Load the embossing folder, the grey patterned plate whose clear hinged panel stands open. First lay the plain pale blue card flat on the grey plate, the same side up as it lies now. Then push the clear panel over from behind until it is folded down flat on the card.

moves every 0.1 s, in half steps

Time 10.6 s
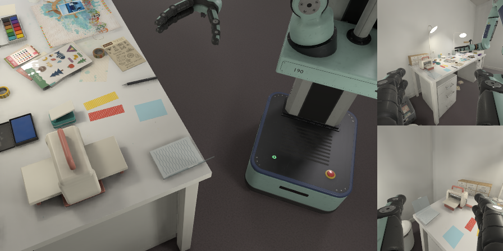C554 R507675469461512409408504540152t500408677i515590678m485590678e560581528 L637673380404507528528498596153t500592677i515409678m485409678e726596407

hold
R490506494504498500500t500504500i500497500m500497500
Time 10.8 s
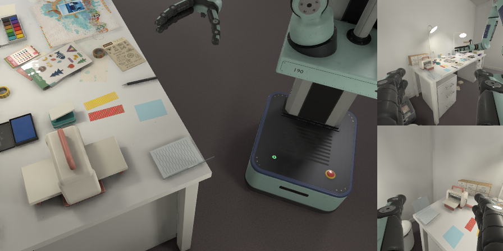C554 R507675469461513409408504540152t500408677i515590678m485590678e560581528 L637673380404507528528498596153t500592677i515409678m485409678e726596407

R471518486511496502500t500505500i500495500m500495500
R454530476520494505500
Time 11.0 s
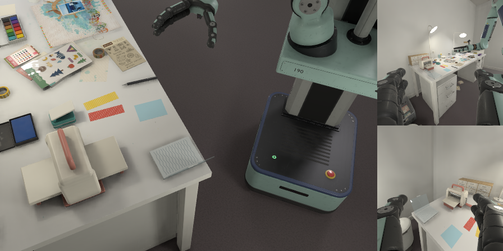C554 R505677467462515409408502538152t500412677i515587678m485587678e559582528 L637673380404507528528498596153t500592677i515409678m485409678e726596407

R445538471527490509500t500502501i500498501m500498501
R447540472532488509500t500510503i500493502m500493502
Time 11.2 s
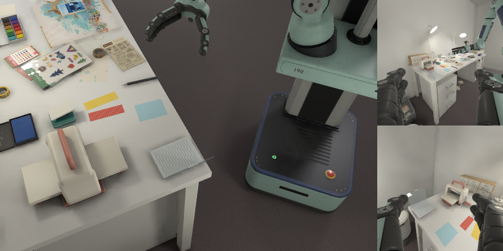C554 R498682463466525409406494533150t500413677i515585679m485585679e557583527 L637673380404507528528498596153t500592677i515409678m485409678e726596407

R452538475532486509500t500501500i500499500m500499500
R460536477532484509500t500506501i500495501m500495501
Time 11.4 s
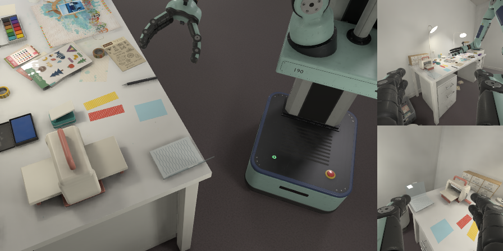C554 R493686461471534410404488527142t500418678i515582680m485582680e555584526 L637673380404507528528498596153t500592677i515409678m485409678e726596407

R465536480533484510500t500509502i500492502m500492502
R471536483533484510500t500497499i500502499m500502499
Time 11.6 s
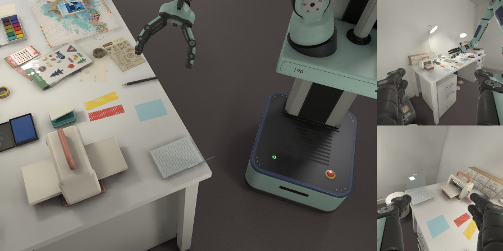C554 R489691459475543413404481519133t500422680i515578681m485578681e554585525 L637673380404507528528498596153t500592677i515409678m485409678e726596407

R475534483531482511500t500494498
R477534484531482511500
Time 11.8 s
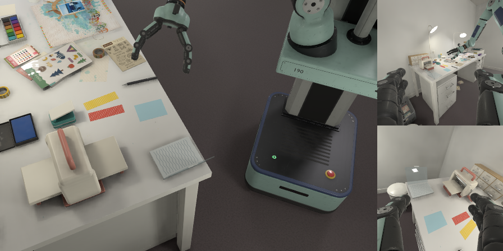C554 R487695457479551417403476509143t500416678i515582679m485582679e552586524 L637673380404507528528498596153t500592677i515409678m485409678e726596407

R477534487530482513500
R482536487530482513500i500502499m500502499
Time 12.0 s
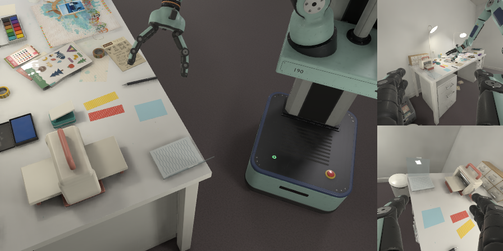C554 R485698456482559421404471500146t500415677i515584679m485584679e550587523 L637673380404507528528498596153t500592677i515409678m485409678e726596407

R485538489530484513500
R488538489530486515500
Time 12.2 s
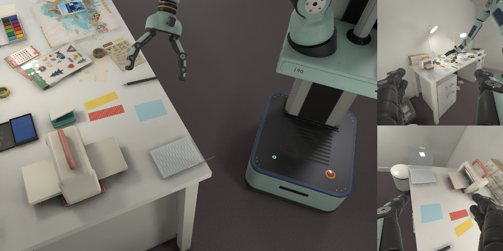C554 R483703455484566427406467491148t500414677i515584678m485584678e549588521 L637673380404507528528498596153t500592677i515409678m485409678e726596407

R492538491530486515500
R493540492530488515500
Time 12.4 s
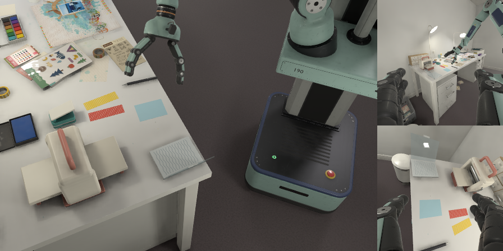C554 R482707454484573434409463482148t500414677i515585678m485585678e548588520 L637673380404507528528498596153t500592677i515409678m485409678e726596407

R495544493532490516500
R501548491534492517500
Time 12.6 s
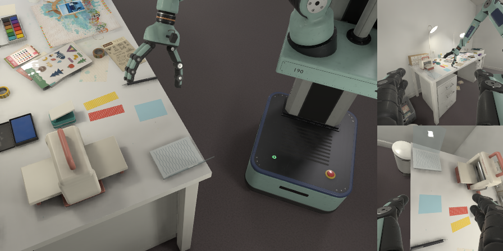C554 R482712453481579442412460475148t500414677i515585678m485585678e547589517 L637673380404507528528498596153t500592677i515409678m485409678e726596407

R504552493534496517500
R506556494532500516500
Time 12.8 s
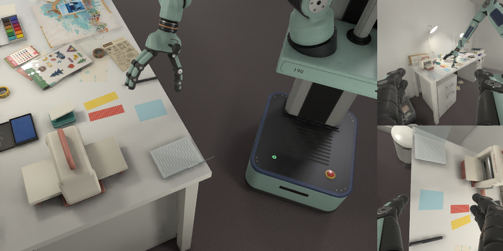C554 R482718453477584451415458469148t500414677i515585678m485585678e546589515 L637673380404507528528498596153t500592677i515409678m485409678e726596407

R506560494532506516500
R507560495530510515500
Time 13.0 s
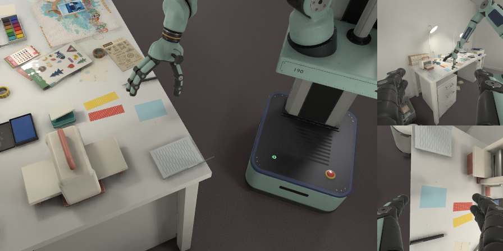C554 R482725452471588461416457466148t500414677i515585678m485585678e544591511 L637673380404507528528498596153t500592677i515409678m485409678e726596407

R507560495527512513500
R506562497525514510500
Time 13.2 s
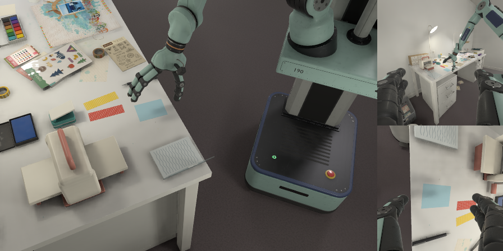C554 R483731452466589471417457466148t500414677i515585678m485585678e542593505 L637673380404507528528498596153t500592677i515409678m485409678e726596407

R505578496523516509500
R501588494521518508500
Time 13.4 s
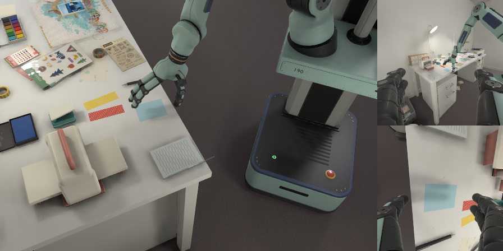C554 R483739452462590480416457467148t500414677i515585678m485585678e539596498 L637673380404507528528498596153t500592677i515409678m485409678e726596407

R498572496514512504500
R497542498506506501500
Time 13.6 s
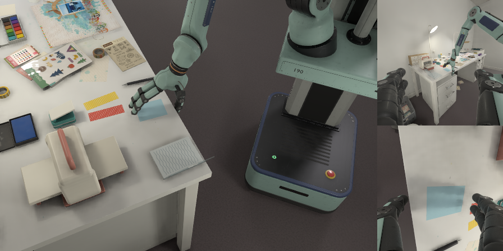C554 R482746452461591485415458468148t500414677i515585678m485585678e535602492 L637673380404507528528498596153t500592677i515409678m485409678e726596407

R498516499
hold
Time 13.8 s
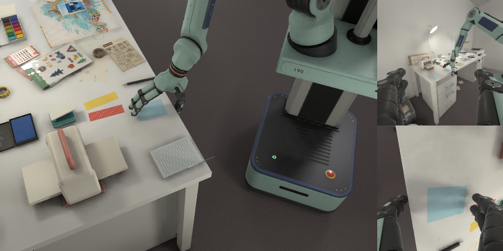C554 R482747451460591485415458469148t500414677i515585678m485585678e534604491 L637673380404507528528498596153t500592677i515409678m485409678e726596407

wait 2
R502500501
R500504500
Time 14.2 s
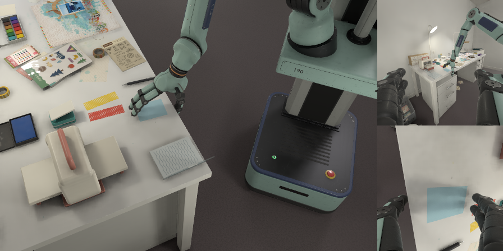C554 R482747451460591485415458469148t500414677i515585678m485585678e534604491 L637673380404507528528498596153t500592677i515409678m485409678e726596407

R500508500
R500510500
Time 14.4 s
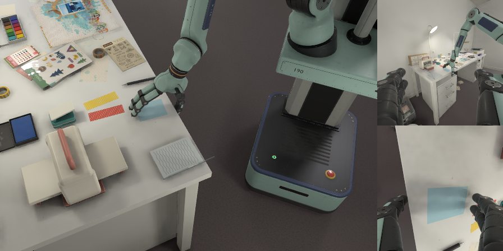C554 R482748451460591485415458469148t500414677i515585678m485585678e534604490 L637673380404507528528498596153t500592677i515409678m485409678e726596407

R501510498
R501508498
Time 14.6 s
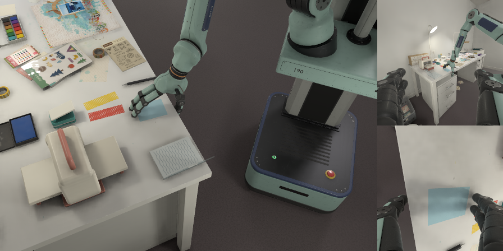C554 R482749451460591485415458469148t500414677i515585678m485585678e533605490 L637673380404507528528498596153t500592677i515409678m485409678e726596407

R500508500
R500508500
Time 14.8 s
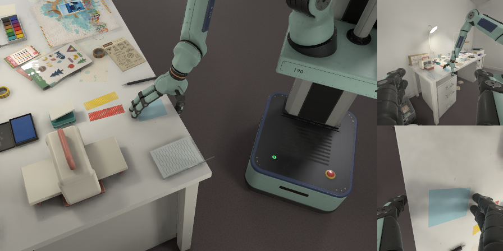C554 R482750451460591485415458469148t500414677i515585678m485585678e532606490 L637673380404507528528498596153t500592677i515409678m485409678e726596407

R500510500
R500510500
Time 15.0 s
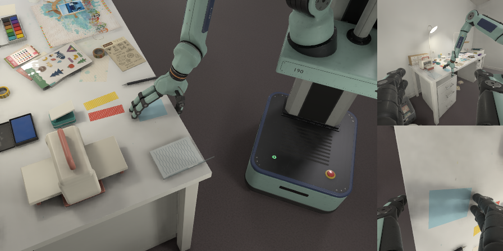C554 R482751451460590485415457469149t500414677i515585678m485585678e532607491 L637673380404507528528498596153t500592677i515409678m485409678e726596407

R500500500
hold
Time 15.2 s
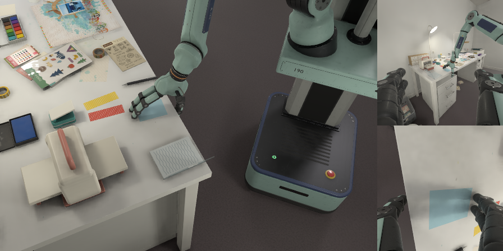C554 R482751451460590485415457469149t500414677i515586678m485586678e531607491 L637673380404507528528498596153t500592677i515409678m485409678e726596407

Ri500498501m500498501
Ri500499501m500499501
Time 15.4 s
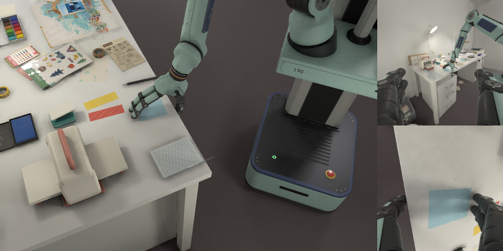C554 R482751451460590485415457469149t500414677i515585678m485585678e532607491 L637673380404507528528498596153t500592677i515409678m485409678e726596407

hold
hold
R502504501i500498500m500498500
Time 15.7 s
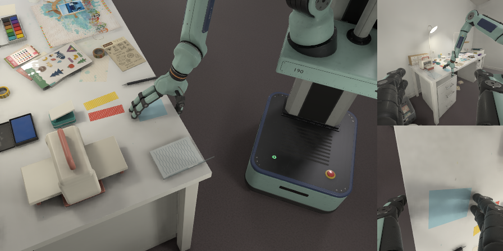C554 R482751451460590485415457469149t500414677i515585678m485585678e532607491 L637673380404507528528498596153t500592677i515409678m485409678e726596407

R502506501
R510506503501502498500
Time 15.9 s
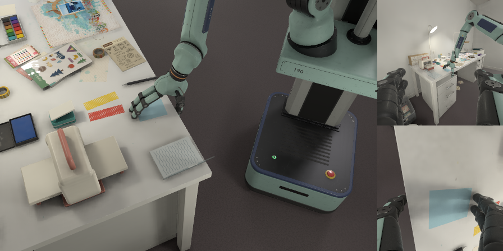C554 R482751451460590485415457469149t500414677i515586677m485586677e531607491 L637673380404507528528498596153t500592677i515409678m485409678e726596407

R519504507501504498500
R532504509501508498500
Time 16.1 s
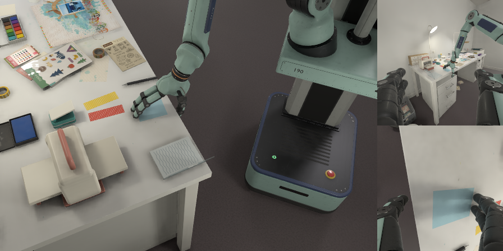C554 R484751451460590486415457470150t500414677i515587677m485586677e532607491 L637673380404507528528498596153t500592677i515409678m485409678e726596407

R540504511501512498500i500496502m500496502
R543502509501512498500
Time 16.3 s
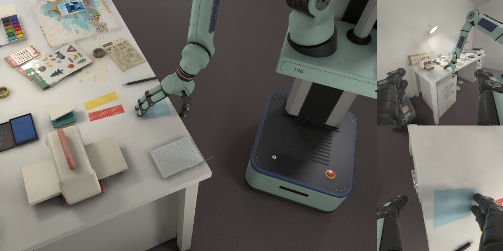C554 R488751453459590488414457473150t500414677i515587677m485587677e532606491 L637673380404507528528498596153t500592677i515409678m485409678e726596407

R545502510501512498500i500495502m500495502
R546502508501512498500
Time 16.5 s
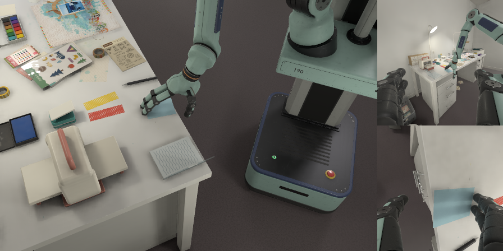C554 R493751454458590490412457478150t500414677i515586678m485586678e533605491 L637673380404507528528498596153t500592677i515409678m485409678e726596407

R544504507501512498500i500494502m500494502
R538504506501510498500
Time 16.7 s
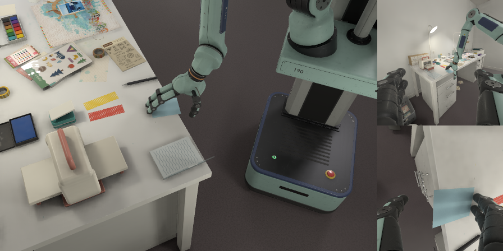C554 R497751454458590491412457482149t500414677i515586678m485586678e534605490 L637673380404507528528498596153t500592677i515409678m485409678e726596407

R528502504499508497500
R517490503
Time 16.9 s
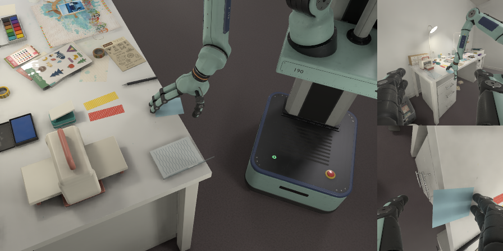C554 R499751455457590492411457483149t500414677i515585678m485585678e534604489 L637673380404507528528498596153t500592677i515409678m485409678e726596407

R508480502i500494501m500494501
R503482499i500497501m500497501
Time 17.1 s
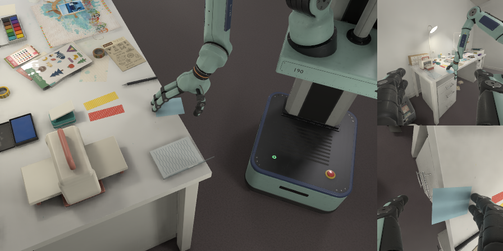C554 R500748455458590492411457484144t500414677i515580679m485580679e536602490 L637673380404507528528498596153t500592677i515409678m485409678e726596407

R500492500i500502499m500502499
Ri500504499m500504499
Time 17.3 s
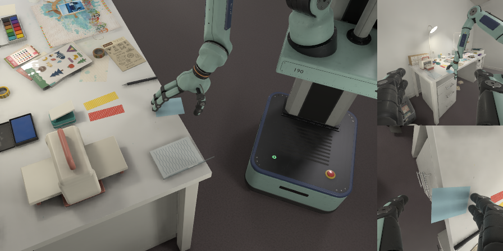C554 R500748455458591492411458484145t500414677i515581679m485581679e536602490 L637673380404507528528498596153t500592677i515409678m485409678e726596407

hold
Rt500502499i500500499m500500499
R500500500501500503500t500505500i500496500m500496500
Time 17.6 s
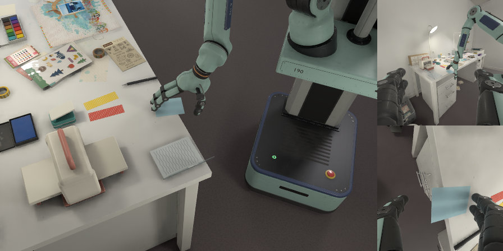C554 R500748455459591492411458484146t500415677i515583678m485583678e536602490 L637673380404507528528498596153t500592677i515409678m485409678e726596407

R502500501500500507500t500506500
R503500499500500507500i500495500m500495500
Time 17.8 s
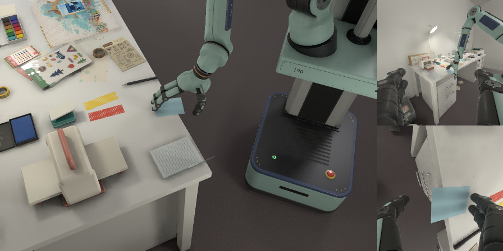C554 R500748455457590492412456484139t500418677i515580678m485580678e536602490 L637673380404507528528498596153t500592677i515409678m485409678e726596407

R502500501498502508500t500503500i500496500m500496500
R500500500499502509500t500502500i500496500m500496500
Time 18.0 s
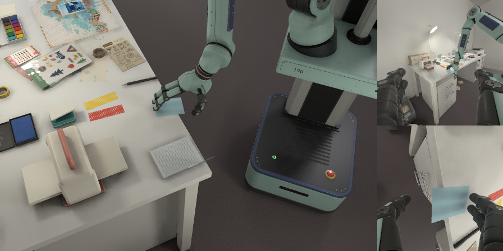C554 R500748455454589492413453485134t500421677i515577678m485577678e536602490 L637673380404507528528498596153t500592677i515409678m485409678e726596407

R502500501498500511500t500502500i500496500m500496500e490510501
R503500499498500511500t500502500i500496500m500496500
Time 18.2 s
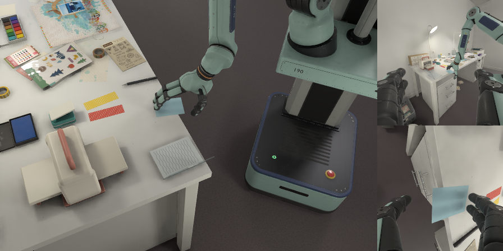C554 R500748455451587492415450485131t500422677i515575678m485575678e535603489 L637673380404507528528498596153t500592677i515409678m485409678e726596407

R503500502498502511500t500503500i500496500m500496500
R503500499498502511500t500503500i500496500m500496500
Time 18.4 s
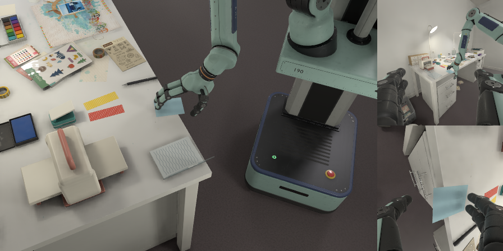C554 R500748455448585492416448485128t500423677i515573678m485573678e534605489 L637673380404507528528498596153t500592677i515409678m485409678e726596407

R503498499497500512500t500503500i500496500m500496500
R503498499499500513500t500503500i500496500m500496500
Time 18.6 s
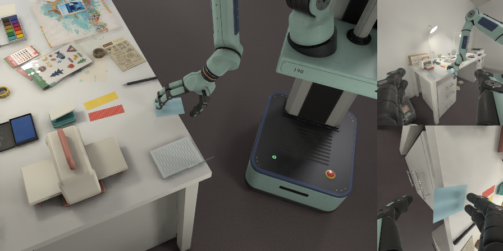C554 R501748455444582491419443486123t500426677i515571678m485571678e533606488 L637673380404507528528498596153t500592677i515409678m485409678e726596407

R504500500499502513500t500503500i500496500m500496500
R504502500499502513500t500503500i500496500m500496500
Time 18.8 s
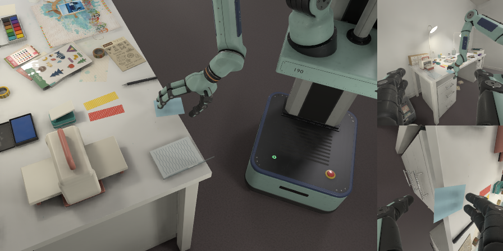C554 R501748455440580491421440487118t500427677i515568678m485568678e533607486 L637673380404507528528498596153t500592677i515409678m485409678e726596407

R502500501499500513500t500503500i500496500m500496500
R503500502499500513500t500504500i500496500m500496500
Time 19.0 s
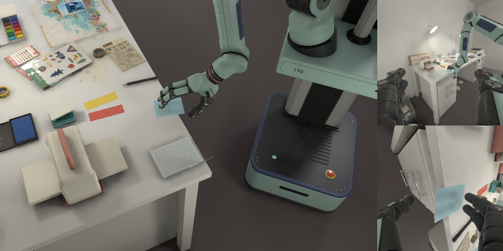C554 R501748455437577491424436487115t500429677i515566678m485566678e532609484 L637673380404507528528498596153t500592677i515409678m485409678e726596407

R504500500498502515500t500504500i500495500m500496500
R504500500498502515500t500504500i500495500m500495500
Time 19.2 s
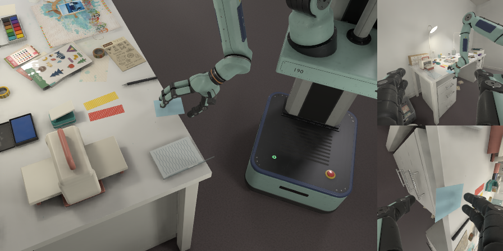C554 R502747455433573491428432488110t500431677i515564678m485564678e531612481 L637673380404507528528498596153t500592677i515409678m485409678e726596407

R503500499498502515500t500504500i500495500m500495500
R504500500498502515500i500495500m500495500
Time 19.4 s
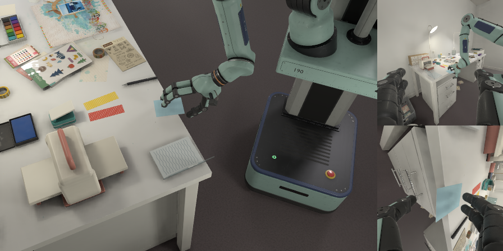C554 R502747455430571491430429489106t500433677i515562678m485562678e530614478 L637673380404507528528498596153t500592677i515409678m485409678e726596407

R504500500498502515500t500504500i500495500m500495500
R504500500498500515500t500504500i500495500m500495500e491534472
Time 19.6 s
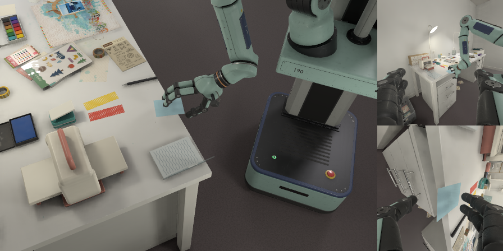C554 R502747455425566491435425490100t500435677i515558678m485558678e530617475 L637673380404507528528498596153t500592677i515409678m485409678e726596407

R503500502497500517500t500504500i500495500m500495500
R503500502497502517500t500504500i500495500m500495500
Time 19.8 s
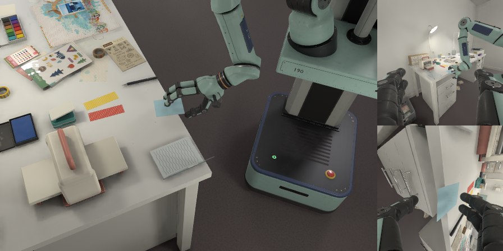C554 R502747455422561490440421491095t500438677i515555678m485556678e529621472 L637673380404507528528498596153t500592677i515409678m485409678e726596407

R503500499500502516500t500504500i500495500m500495500
R503500499500502516500t500504500i500495500m500495500
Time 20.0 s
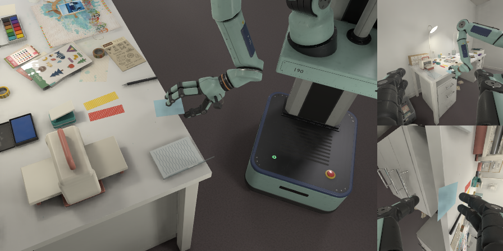C554 R503747455418557490444418491090t500440677i515553678m485553678e529624469 L637673380404507528528498596153t500592677i515409678m485409678e726596407

R504500500497502517500t500504500i500495500m500495500
R504500500497502517500t500504500i500495500m500495500
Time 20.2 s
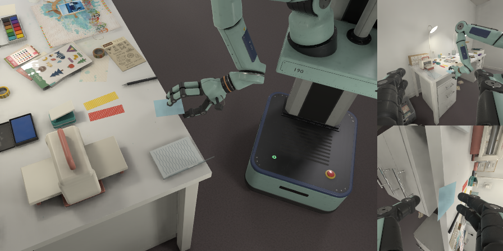C554 R503747455415552491449414493085t500442677i515550678m485550678e529628464 L637673380404507528528498596153t500592677i515409678m485409678e726596407

R503500499498500515500t500504500i500495500m500495500
R503500499498502515500t500504500i500495500m500495500e506540466
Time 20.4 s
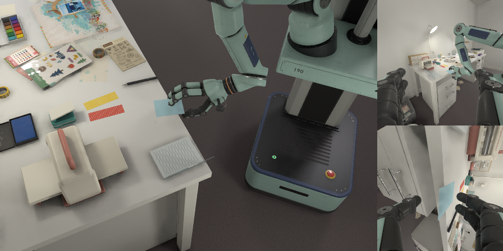C554 R503747455412547490453412493080t500445677i515547678m485547678e530632461 L637673380404507528528498596153t500592677i515409678m485409678e726596407

R503500499499502518500t500505500i500495500m500495500
R503500499499502518500t500505500i500495500m500495500
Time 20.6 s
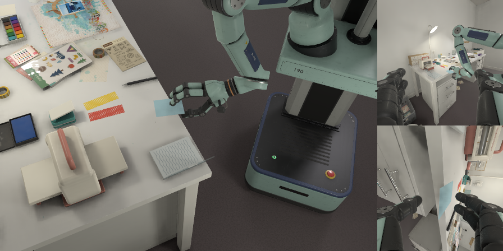C554 R504746455410542491459409494075t500447677i515544678m485545678e531636457 L637673380404507528528498596153t500592677i515409678m485409678e726596407

R503500499498502515500t500505500i500495500m500495500
R503500502498502515500t500505500i500495500m500495500
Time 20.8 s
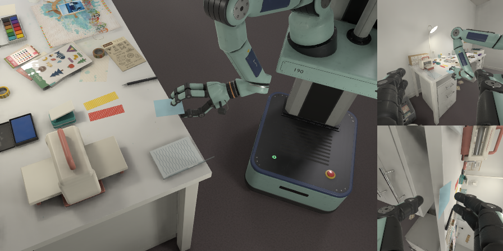C554 R504746455407537491464407495069t500450677i515542678m485542678e532640453 L637673380404507528528498596153t500592677i515409678m485409678e726596407

R502500501498500515500t500505500i500495500m500495500
R503502499498500515500t500505500i500495500m500495500
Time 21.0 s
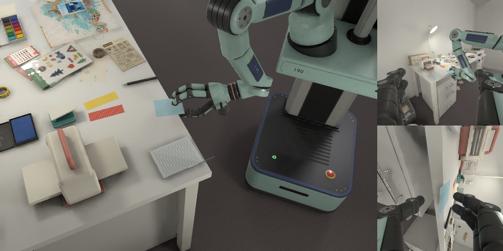C554 R504746455406532491469405496063t500453677i515539678m485539678e534644448 L637673380404507528528498596153t500592677i515409678m485409678e726596407

R503502499499502513500t500505500i500495500m500495500e523536465
R502500501499502513500t500505500i500495500m500495500
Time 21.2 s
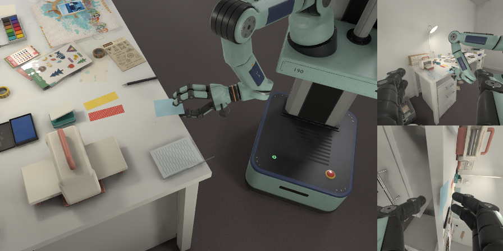C554 R504746455404528491472404496059t500455677i515537678m485537678e537647445 L637673380404507528528498596153t500592677i515409678m485409678e726596407

R502500501499502513500t500505500i500495500m500495500
R502500501499502513500t500505500i500495500m500495500
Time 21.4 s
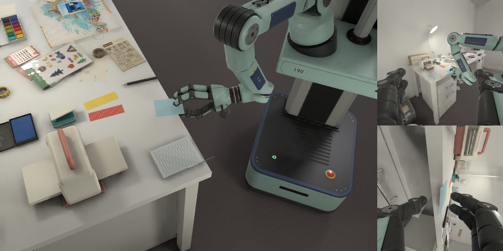C554 R504746455403524491477403497053t500458677i515534678m485534678e540650441 L637673380404507528528498596153t500592677i515409678m485409678e726596407

R503502499497502512500t500506500i500495500m500495500
R501502498497502512500t500506500i500495500m500495500e525532473
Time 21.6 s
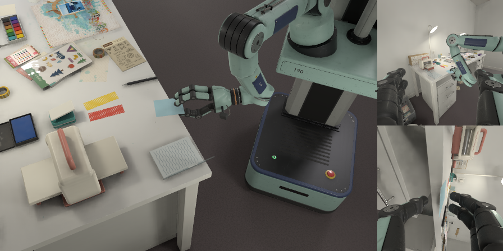C554 R504746455402519492481402497048t500461677i515531678m485531678e543653437 L637673380404507528528498596153t500592677i515409678m485409678e726596407

R501500498498500511500t500506500i500495500m500495500
R500500500498500511500t500506500i500495500m500495500
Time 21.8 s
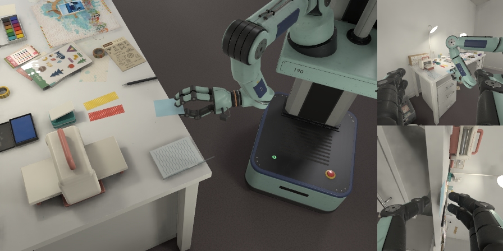C554 R504746455401514492486401498039t500466677i515528678m485528678e545656435 L637673380404507528528498596153t500592677i515409678m485409678e726596407

R500502500498502511500t500506500i500495500m500495500
R500502500499502509500t500506500i500495500m500495500
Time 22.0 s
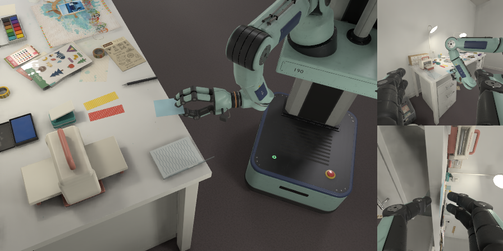C554 R504746455401511492489401499035t500468677i515525678m485526678e548659432 L637673380404507528528498596153t500592677i515409678m485409678e726596407

R500500500499500509500t500506500i500495500m500495500
R500500500499500509500t500506500i500495500m500495500
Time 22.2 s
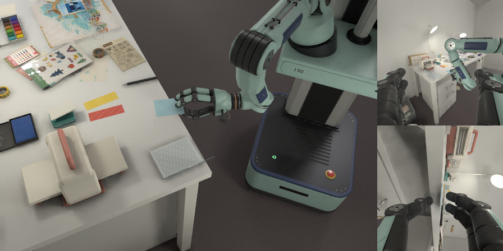C554 R504746455401508492492400499028t500472677i515523678m485523678e550661430 L637673380404507528528498596153t500592677i515409678m485409678e726596407

R503500499500502507500t500506500i500495500m500495500
R502500501t500506500i500495500m500495500
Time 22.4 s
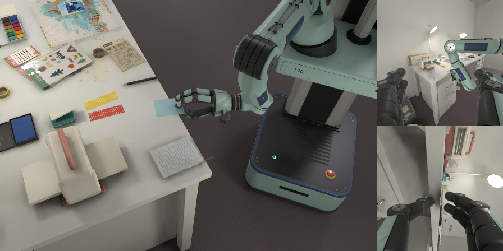C554 R505746455400504492496400499020t500476677i515519678m485519678e552663429 L637673380404507528528498596153t500592677i515409678m485409678e726596407

R500500500499500502500t500506500i500495500m500495500
Rt500506500i500495500m500495500
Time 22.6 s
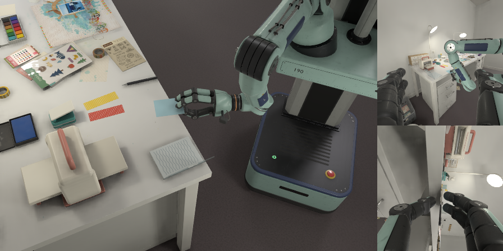C554 R505746455400504493496400499015t500479677i515517678m485517678e553663428 L637673380404507528528498596153t500592677i515409678m485409678e726596407

Rt500506500i500495500m500495500
Rt500506500i500494500m500494500
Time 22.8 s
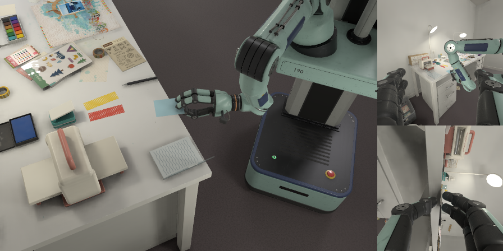C554 R505746455400503492497400500009t500483677i515514678m485514678e553664428 L637673380404507528528498596153t500592677i515409678m485409678e726596407

Rt500506500i500494500m500494500
Rt500506500i500495500m500494500
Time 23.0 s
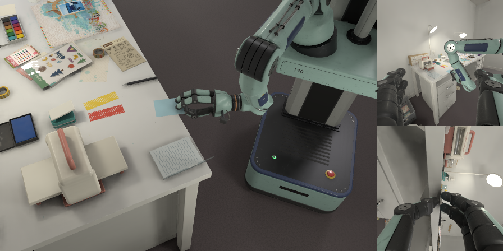C554 R505746455400503492497400500002t500486677i515511678m485511678e553664428 L637673380404507528528498596153t500592677i515409678m485409678e726596407

Rt500502499i500498499m500498499
Rt500504498i500497498m500497498
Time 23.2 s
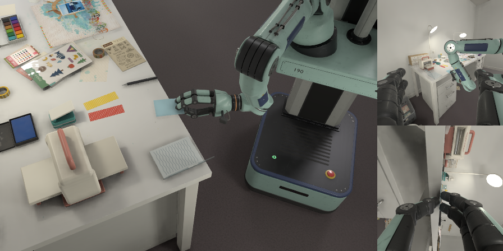C554 R505746455400503492497400500000t500489677i515509679m485509679e553664428 L637673380404507528528498596153t500592677i515409678m485409678e726596407

Rt500506496i500494497m500495497
Rt500507496
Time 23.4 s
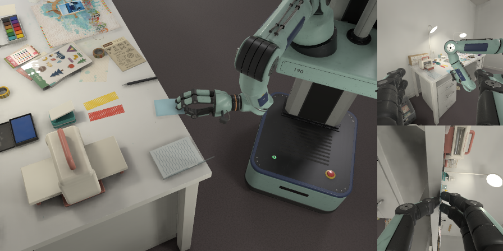C554 R505746455400503492497400500000t500489676i515509678m485508678e553664428 L637673380404507528528498596153t500592677i515409678m485409678e726596407

Rt500507497i500494498m500495498
hold
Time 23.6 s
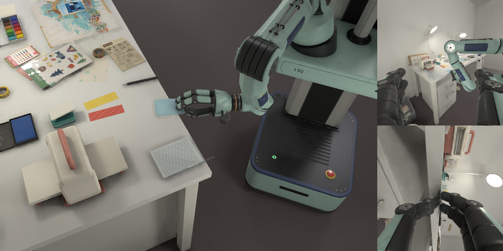C554 R505746455400503492497400500000t500490676i515509678m485508678e553664428 L637673380404507528528498596153t500592677i515409678m485409678e726596407

R500498500
R502484497
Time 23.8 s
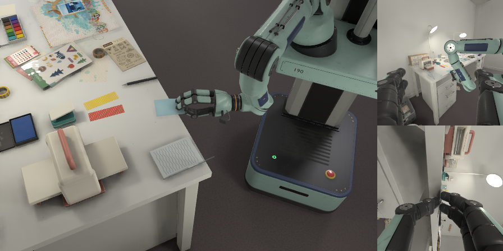C554 R505746455400503492497400500000t500490676i515508678m485508678e553663428 L637673380404507528528498596153t500592677i515409678m485409678e726596407

R505466491e498458503
R512446472e499436509
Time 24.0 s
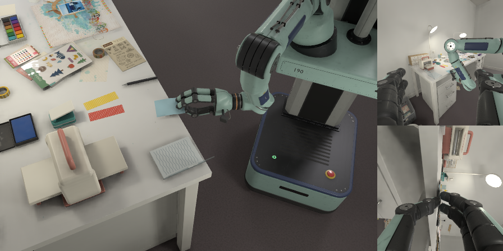C554 R505743454400503492497400500000t500490676i515508678m485508678e553660429 L637673380404507528528498596153t500592677i515409678m485409678e726596407

R516436449501500498500
R516442428502498497500
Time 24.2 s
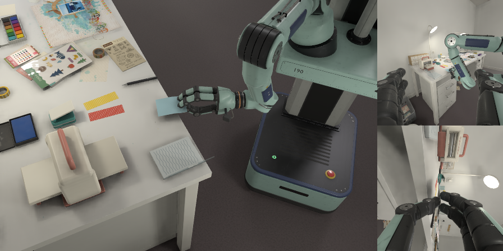C554 R507736449400504492496400499000t500490676i515508678m485508678e553651430 L637673380404507528528498596153t500592677i515409678m485409678e726596407

R515454418501494494500e495422525
R513464413503492490500e478434538
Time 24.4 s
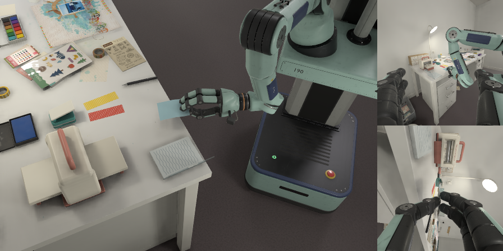C554 R508732443401506491494400499000t500490676i515508678m485508678e553642433 L637673380404507528528498596153t500592677i515409678m485409678e726596407

R510470411505490487500e465442549
R506478409506486482500e458452557
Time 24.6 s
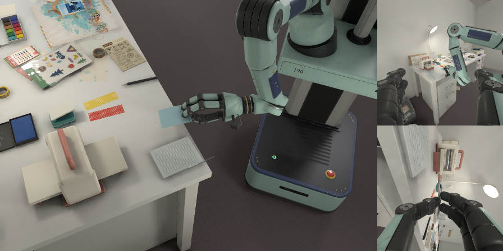C554 R510728431401511488489401496000t500490676i515508678m485508678e549636438 L637673380404507528528498596153t500592677i515409678m485409678e726596407

R503486407508484479500e450460563
R498496408510480475500e444470569
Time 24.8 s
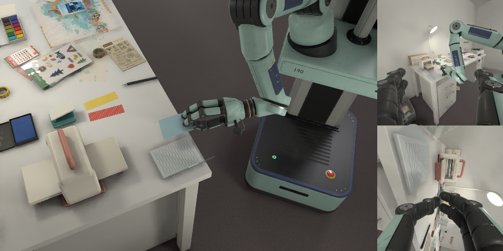C554 R510727424403517485484401494000t500490676i515508678m485508678e545631444 L637673380404507528528498596153t500592677i515409678m485409678e726596407

R492504414509478473500e445476572
R484520428507476472500e446486570
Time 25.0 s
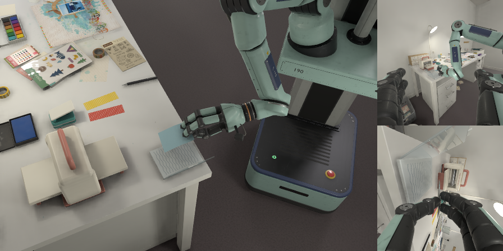C554 R510727412407528478474404488000t500490676i515508678m485508678e539629451 L637673380404507528528498596153t500592677i515409678m485409678e726596407

R479532444509476473500e452494563
R484534468507482481500e467502541
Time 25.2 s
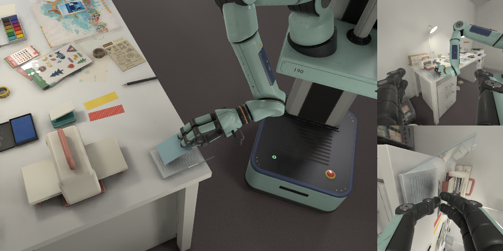C554 R508729407410535473468407485000t500490676i515508678m485508678e535628456 L637673380404507528528498596153t500592677i515409678m485409678e726596407

R494528487502490489500e483506518
R499518497e488508509
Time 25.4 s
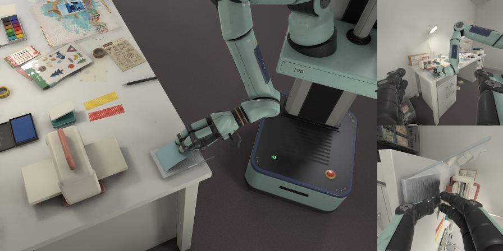C554 R507733403414541470463409481000t500490676i515508678m485508678e533629458 L637673380404507528528498596153t500592677i515409678m485409678e726596407

hold
hold
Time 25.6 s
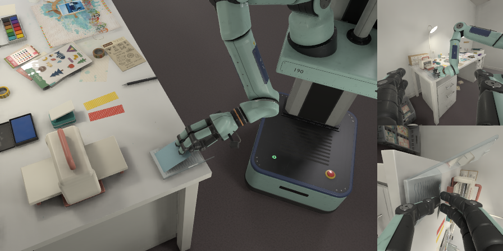C554 R507734403415542469463409481000t500490676i515508678m485508678e532630459 L637673380404507528528498596153t500592677i515409678m485409678e726596407

hold
R500498500503500495500t500505498i500496498m500496499
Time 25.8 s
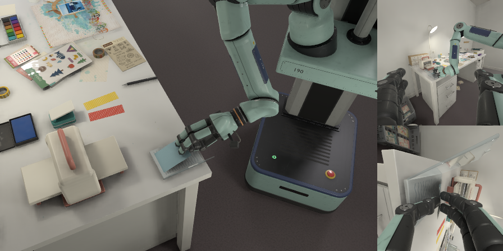C554 R507734403415542469463409481000t500490676i515508678m485508678e532630459 L637673380404507528528498596153t500592677i515409678m485409678e726596407

R497496501507500488500t500502499i500498499m500499499
R497498501510500483500t500499500i500501500m500501500
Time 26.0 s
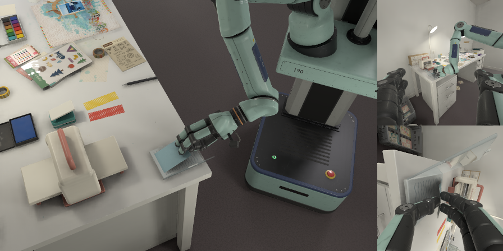C554 R506734403416546470459411479000t500490676i515508678m485508678e532628461 L637673380404507528528498596153t500592677i515409678m485409678e726596407

R498500499511500476500
R504502500512500475500t500499500i500501500m500501500
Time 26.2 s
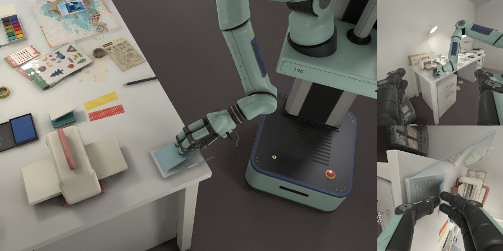C554 R506734404419551471454414476000t500489676i515509678m485509678e532624464 L637673380404507528528498596153t500592677i515409678m485409678e726596407

R507500504510500478500t500499500i500501500m500501500
R514498508508500482500t500497500i500503500m500503500
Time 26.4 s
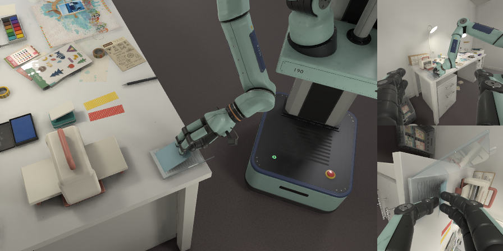C554 R507734404425561474446421472000t500488676i515510678m485510678e532621467 L637673380404507528528498596153t500592677i515409678m485409678e726596407

R520496509507500483500t500492500i500508500m500507500
R527494513505500487500t500490500i500511500m500510500
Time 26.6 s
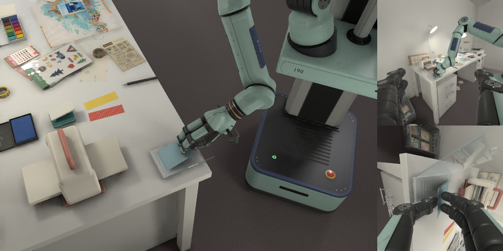C554 R509734405428564476442424470002t500486676i515511678m485511678e532618469 L637673380404507528528498596153t500592677i515409678m485409678e726596407

R529492517506500490500t500488500i500513500m500512500
R525488512505500491500t500488500i500512500m500513500
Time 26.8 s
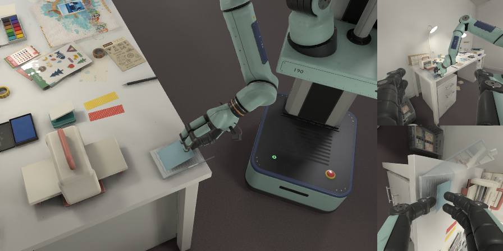C554 R512733407431569477439428468019t500478676i515519678m485519678e533616470 L637673380404507528528498596153t500592677i515409678m485409678e726596407

R518486508504500493500t500490500i500511500m500512500
R510492503503500495500
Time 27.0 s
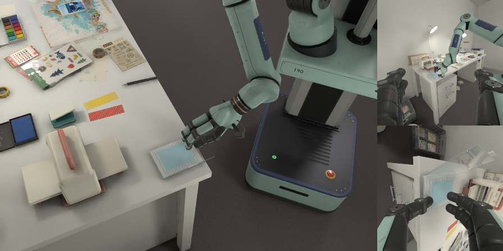C554 R515732408433571478437430467033t500471676i515526678m485526678e534614472 L637673380404507528528498596153t500592677i515409678m485409678e726596407

hold
hold
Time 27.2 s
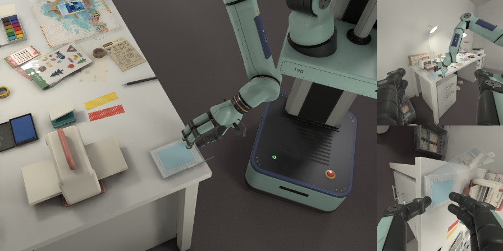C554 R515732408434572478436431467039t500468676i515530678m485530678e535613472 L637673380404507528528498596153t500592677i515409678m485409678e726596407

hold
hold
hold
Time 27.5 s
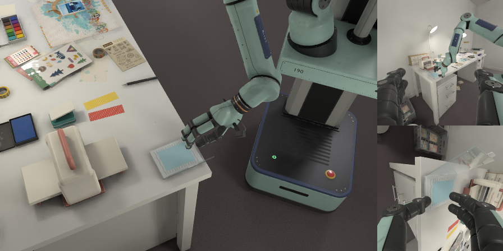C554 R515732408434572479436431467040t500468676i515530678m485531678e535613472 L637673380404507528528498596153t500592677i515409678m485409678e726596407

R498476499e503486515
R499450495499500497500e511466529
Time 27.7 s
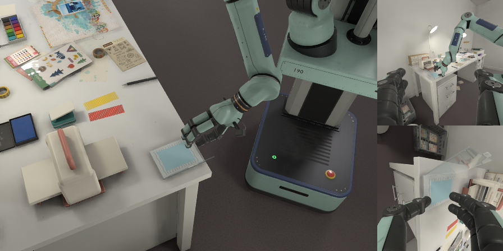C554 R515729407434572479436431467040t500468676i515530678m485531678e535612473 L637673380404507528528498596153t500592677i515409678m485409678e726596407

R500422484501498494500e524446539
R499412469502498489500e531442543
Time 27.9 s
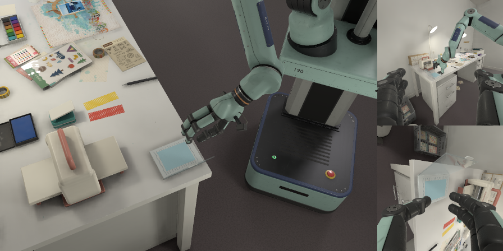C554 R515720405436574478434433466040t500468676i515530678m485531678e537607477 L637673380404507528528498596153t500592677i515409678m485409678e726596407

R498414448503496483500e527456534
R496424431504496477500e515478518
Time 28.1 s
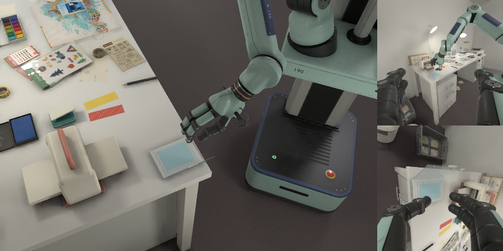C554 R515711399441578478430438464040t500468676i515530678m485531678e540602481 L637673380404507528528498596153t500592677i515409678m485409678e726596407

R496444415505494475500e500502496
R500466405503494474500e488526472
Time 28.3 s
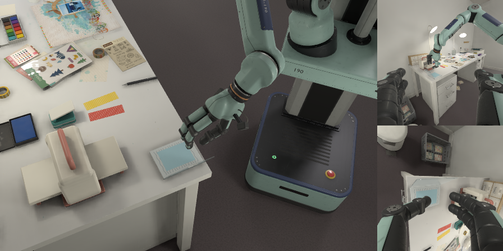C554 R515706390449584479426445462040t500468676i515530678m485531678e540601481 L637673380404507528528498596153t500592677i515409678m485409678e726596407

R503492400503494479500e482546448
R502516402502496485500e482558434
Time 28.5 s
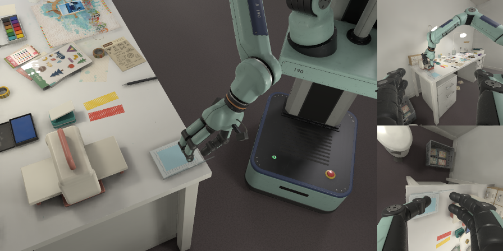C554 R515706379456587479422452460040t500468676i515530678m485531678e538606476 L637673380404507528528498596153t500592677i515409678m485409678e726596407

R502546416501498491500e487566430
R501568438e489564438
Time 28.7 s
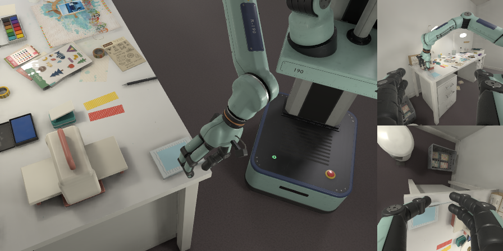C554 R515710373459589480421454460040t500468676i515530678m485531678e537613468 L637673380404507528528498596153t500592677i515409678m485409678e726596407

R500566468
R498552492
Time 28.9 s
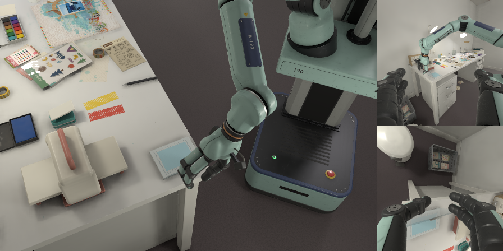C554 R515718368459589480421454460040t500468676i515530678m485531678e536619463 L637673380404507528528498596153t500592677i515409678m485409678e726596407

R496528502
hold
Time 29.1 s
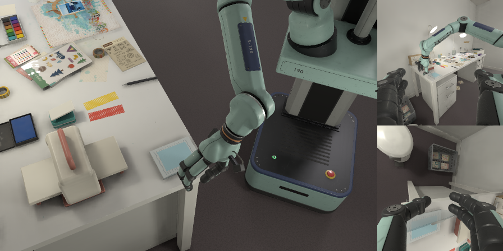C554 R515721368459589480421454460040t500468676i515530678m485531678e536620462 L637673380404507528528498596153t500592677i515409678m485409678e726596407

hold
hold
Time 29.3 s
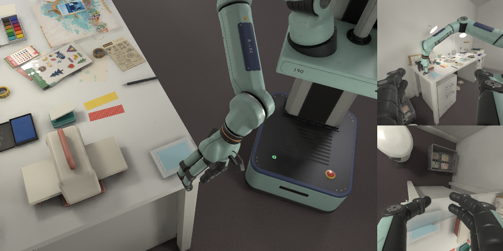C554 R515721368458589479421454460040t500468676i515530678m485531678e535620462 L637673380404507528528498596153t500592677i515409678m485409678e726596407

R496498511
R489494524
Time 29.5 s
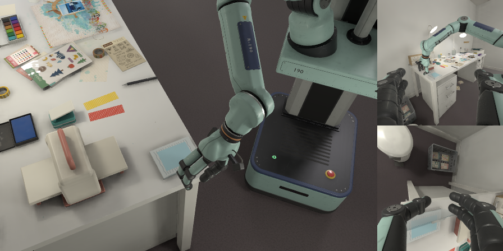C554 R514721370458589479421453460040t500468676i515530678m485531678e535620463 L637673380404507528528498596153t500592677i515409678m485409678e726596407

R481490537
R476490546
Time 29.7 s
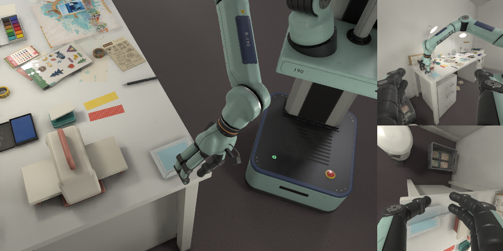C554 R512719374458588479421453460040t500468676i515530678m485531678e535618466 L637673380404507528528498596153t500592677i515409678m485409678e726596407

R475492550
R475494550
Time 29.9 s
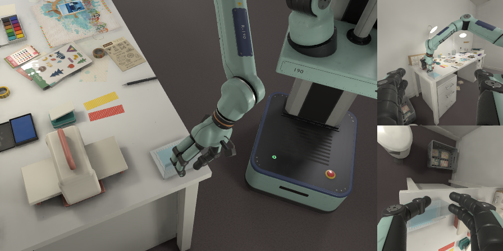C554 R510719379458588479421453460040t500468676i515530678m485531678e534615471 L637673380404507528528498596153t500592677i515409678m485409678e726596407

R475498550
R474502549
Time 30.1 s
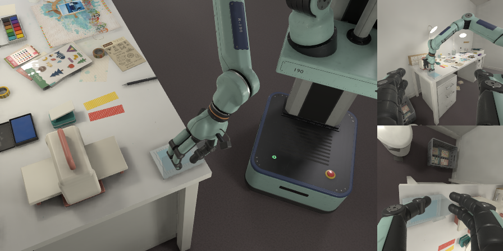C554 R507719385458588479421453460040t500468676i515530678m485531678e533613475 L637673380404507528528498596153t500592677i515409678m485409678e726596407

R474508549e489492540
R475514548e488496537
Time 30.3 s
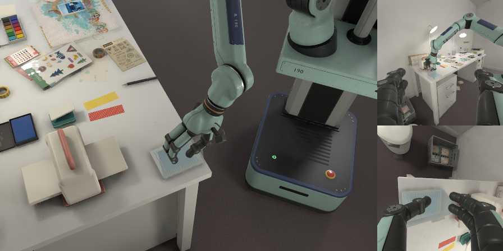C554 R504720390458588479421453460040t500468676i515530678m485531678e532612479 L637673380404507528528498596153t500592677i515409678m485409678e726596407

R476520546e489498531
R478526543e489500524
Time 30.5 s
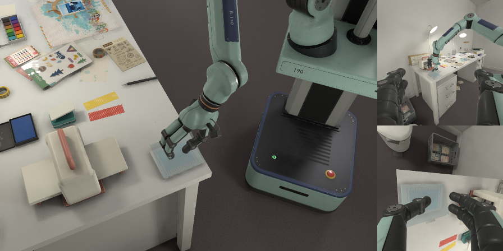C554 R502722395458588479421453460040t500468676i515530678m485531678e531611483 L637673380404507528528498596153t500592677i515409678m485409678e726596407

R486528531e489506515
R491522520
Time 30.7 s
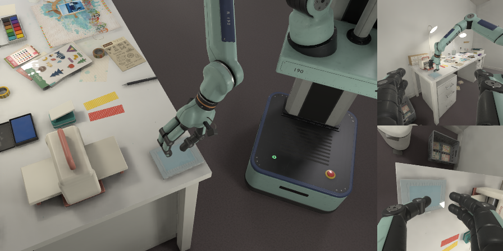C554 R500725398458588479421453460040t500468676i515530678m485531678e530612485 L637673380404507528528498596153t500592677i515409678m485409678e726596407

R495512509
hold
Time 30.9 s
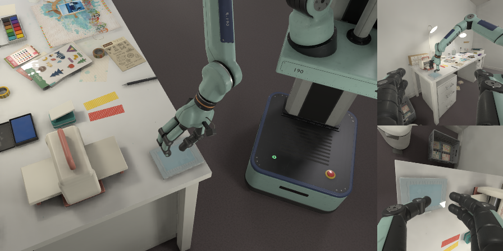C554 R500726398458588479421453460040t500468676i515530678m485531678e529612485 L637673380404507528528498596153t500592677i515409678m485409678e726596407

hold
hold
R504474500
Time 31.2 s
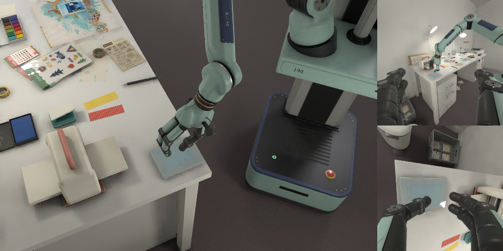C554 R500726398458589479421453460040t500468676i515530678m485531678e529612485 L637673380404507528528498596153t500592677i515409678m485409678e726596407

R510448503
R528422512
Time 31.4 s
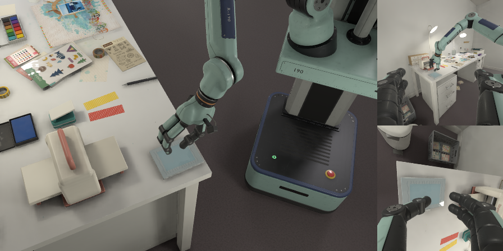C554 R501721399458588479421453460040t500468676i515530678m485531678e531609487 L637673380404507528528498596153t500592677i515409678m485409678e726596407

R547416523
R567422532
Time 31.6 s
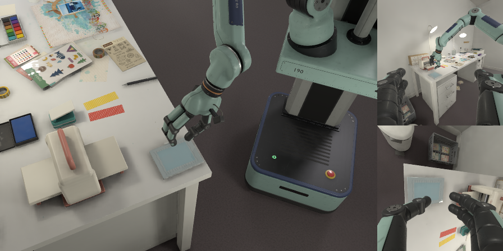C554 R504714400458588479421453460040t500468676i515530678m485531678e536602490 L637673380404507528528498596153t500592677i515409678m485409678e726596407

R578438536
R569460533
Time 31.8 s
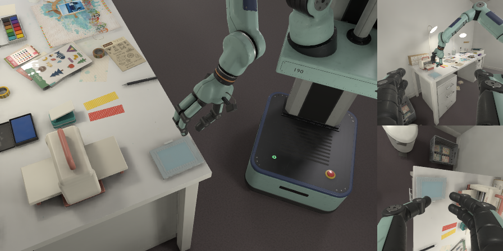C554 R513705405458588478421453460040t500468676i515530678m485531678e542595494 L637673380404507528528498596153t500592677i515409678m485409678e726596407

R550478525e524474518
R527492513
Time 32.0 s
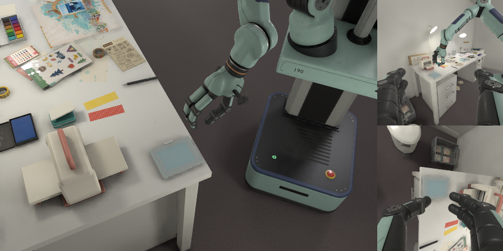C554 R519702407458588478422453460040t500468676i515530678m485531678e545592496 L637673380404507528528498596153t500592677i515409678m485409678e726596407

hold
hold
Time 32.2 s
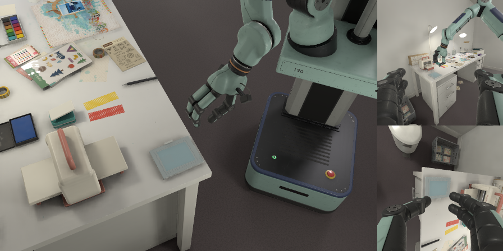C554 R520702408458588479421453460040t500468676i515530678m485531678e545591497 L637673380404507528528498596153t500592677i515409678m485409678e726596407

hold
hold
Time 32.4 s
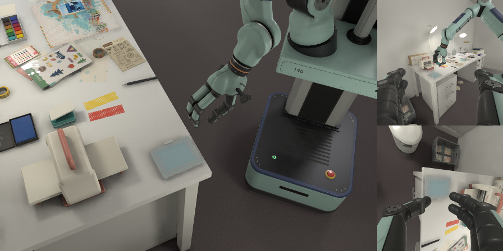C554 R520702408458588479421453460040t500468676i515530678m485531678e545591497 L637673380404507528528498596153t500592677i515409678m485409678e726596407

hold
hold
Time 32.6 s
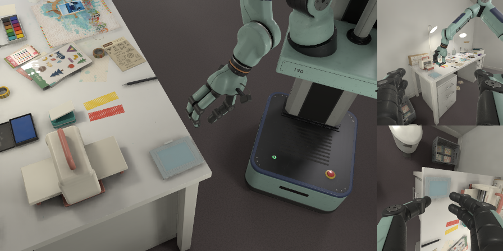C554 R520702408458589479421453460040t500468676i515530678m485531678e545591496 L637673380404507528528498596153t500592677i515409678m485409678e726596407

hold
hold
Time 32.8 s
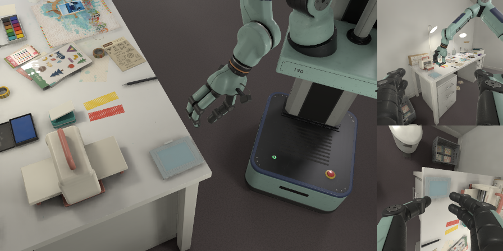C554 R520702408458589479421453460040t500468676i515530678m485531678e545591496 L637673380404507528528498596153t500592677i515409678m485409678e726596407

hold
hold
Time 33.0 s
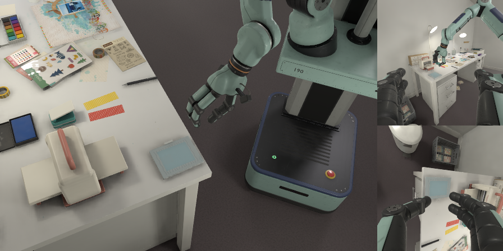C554 R520702408458589479421453460040t500468676i515530678m485531678e545591496 L637673380404507528528498596153t500592677i515409678m485409678e726596407

done
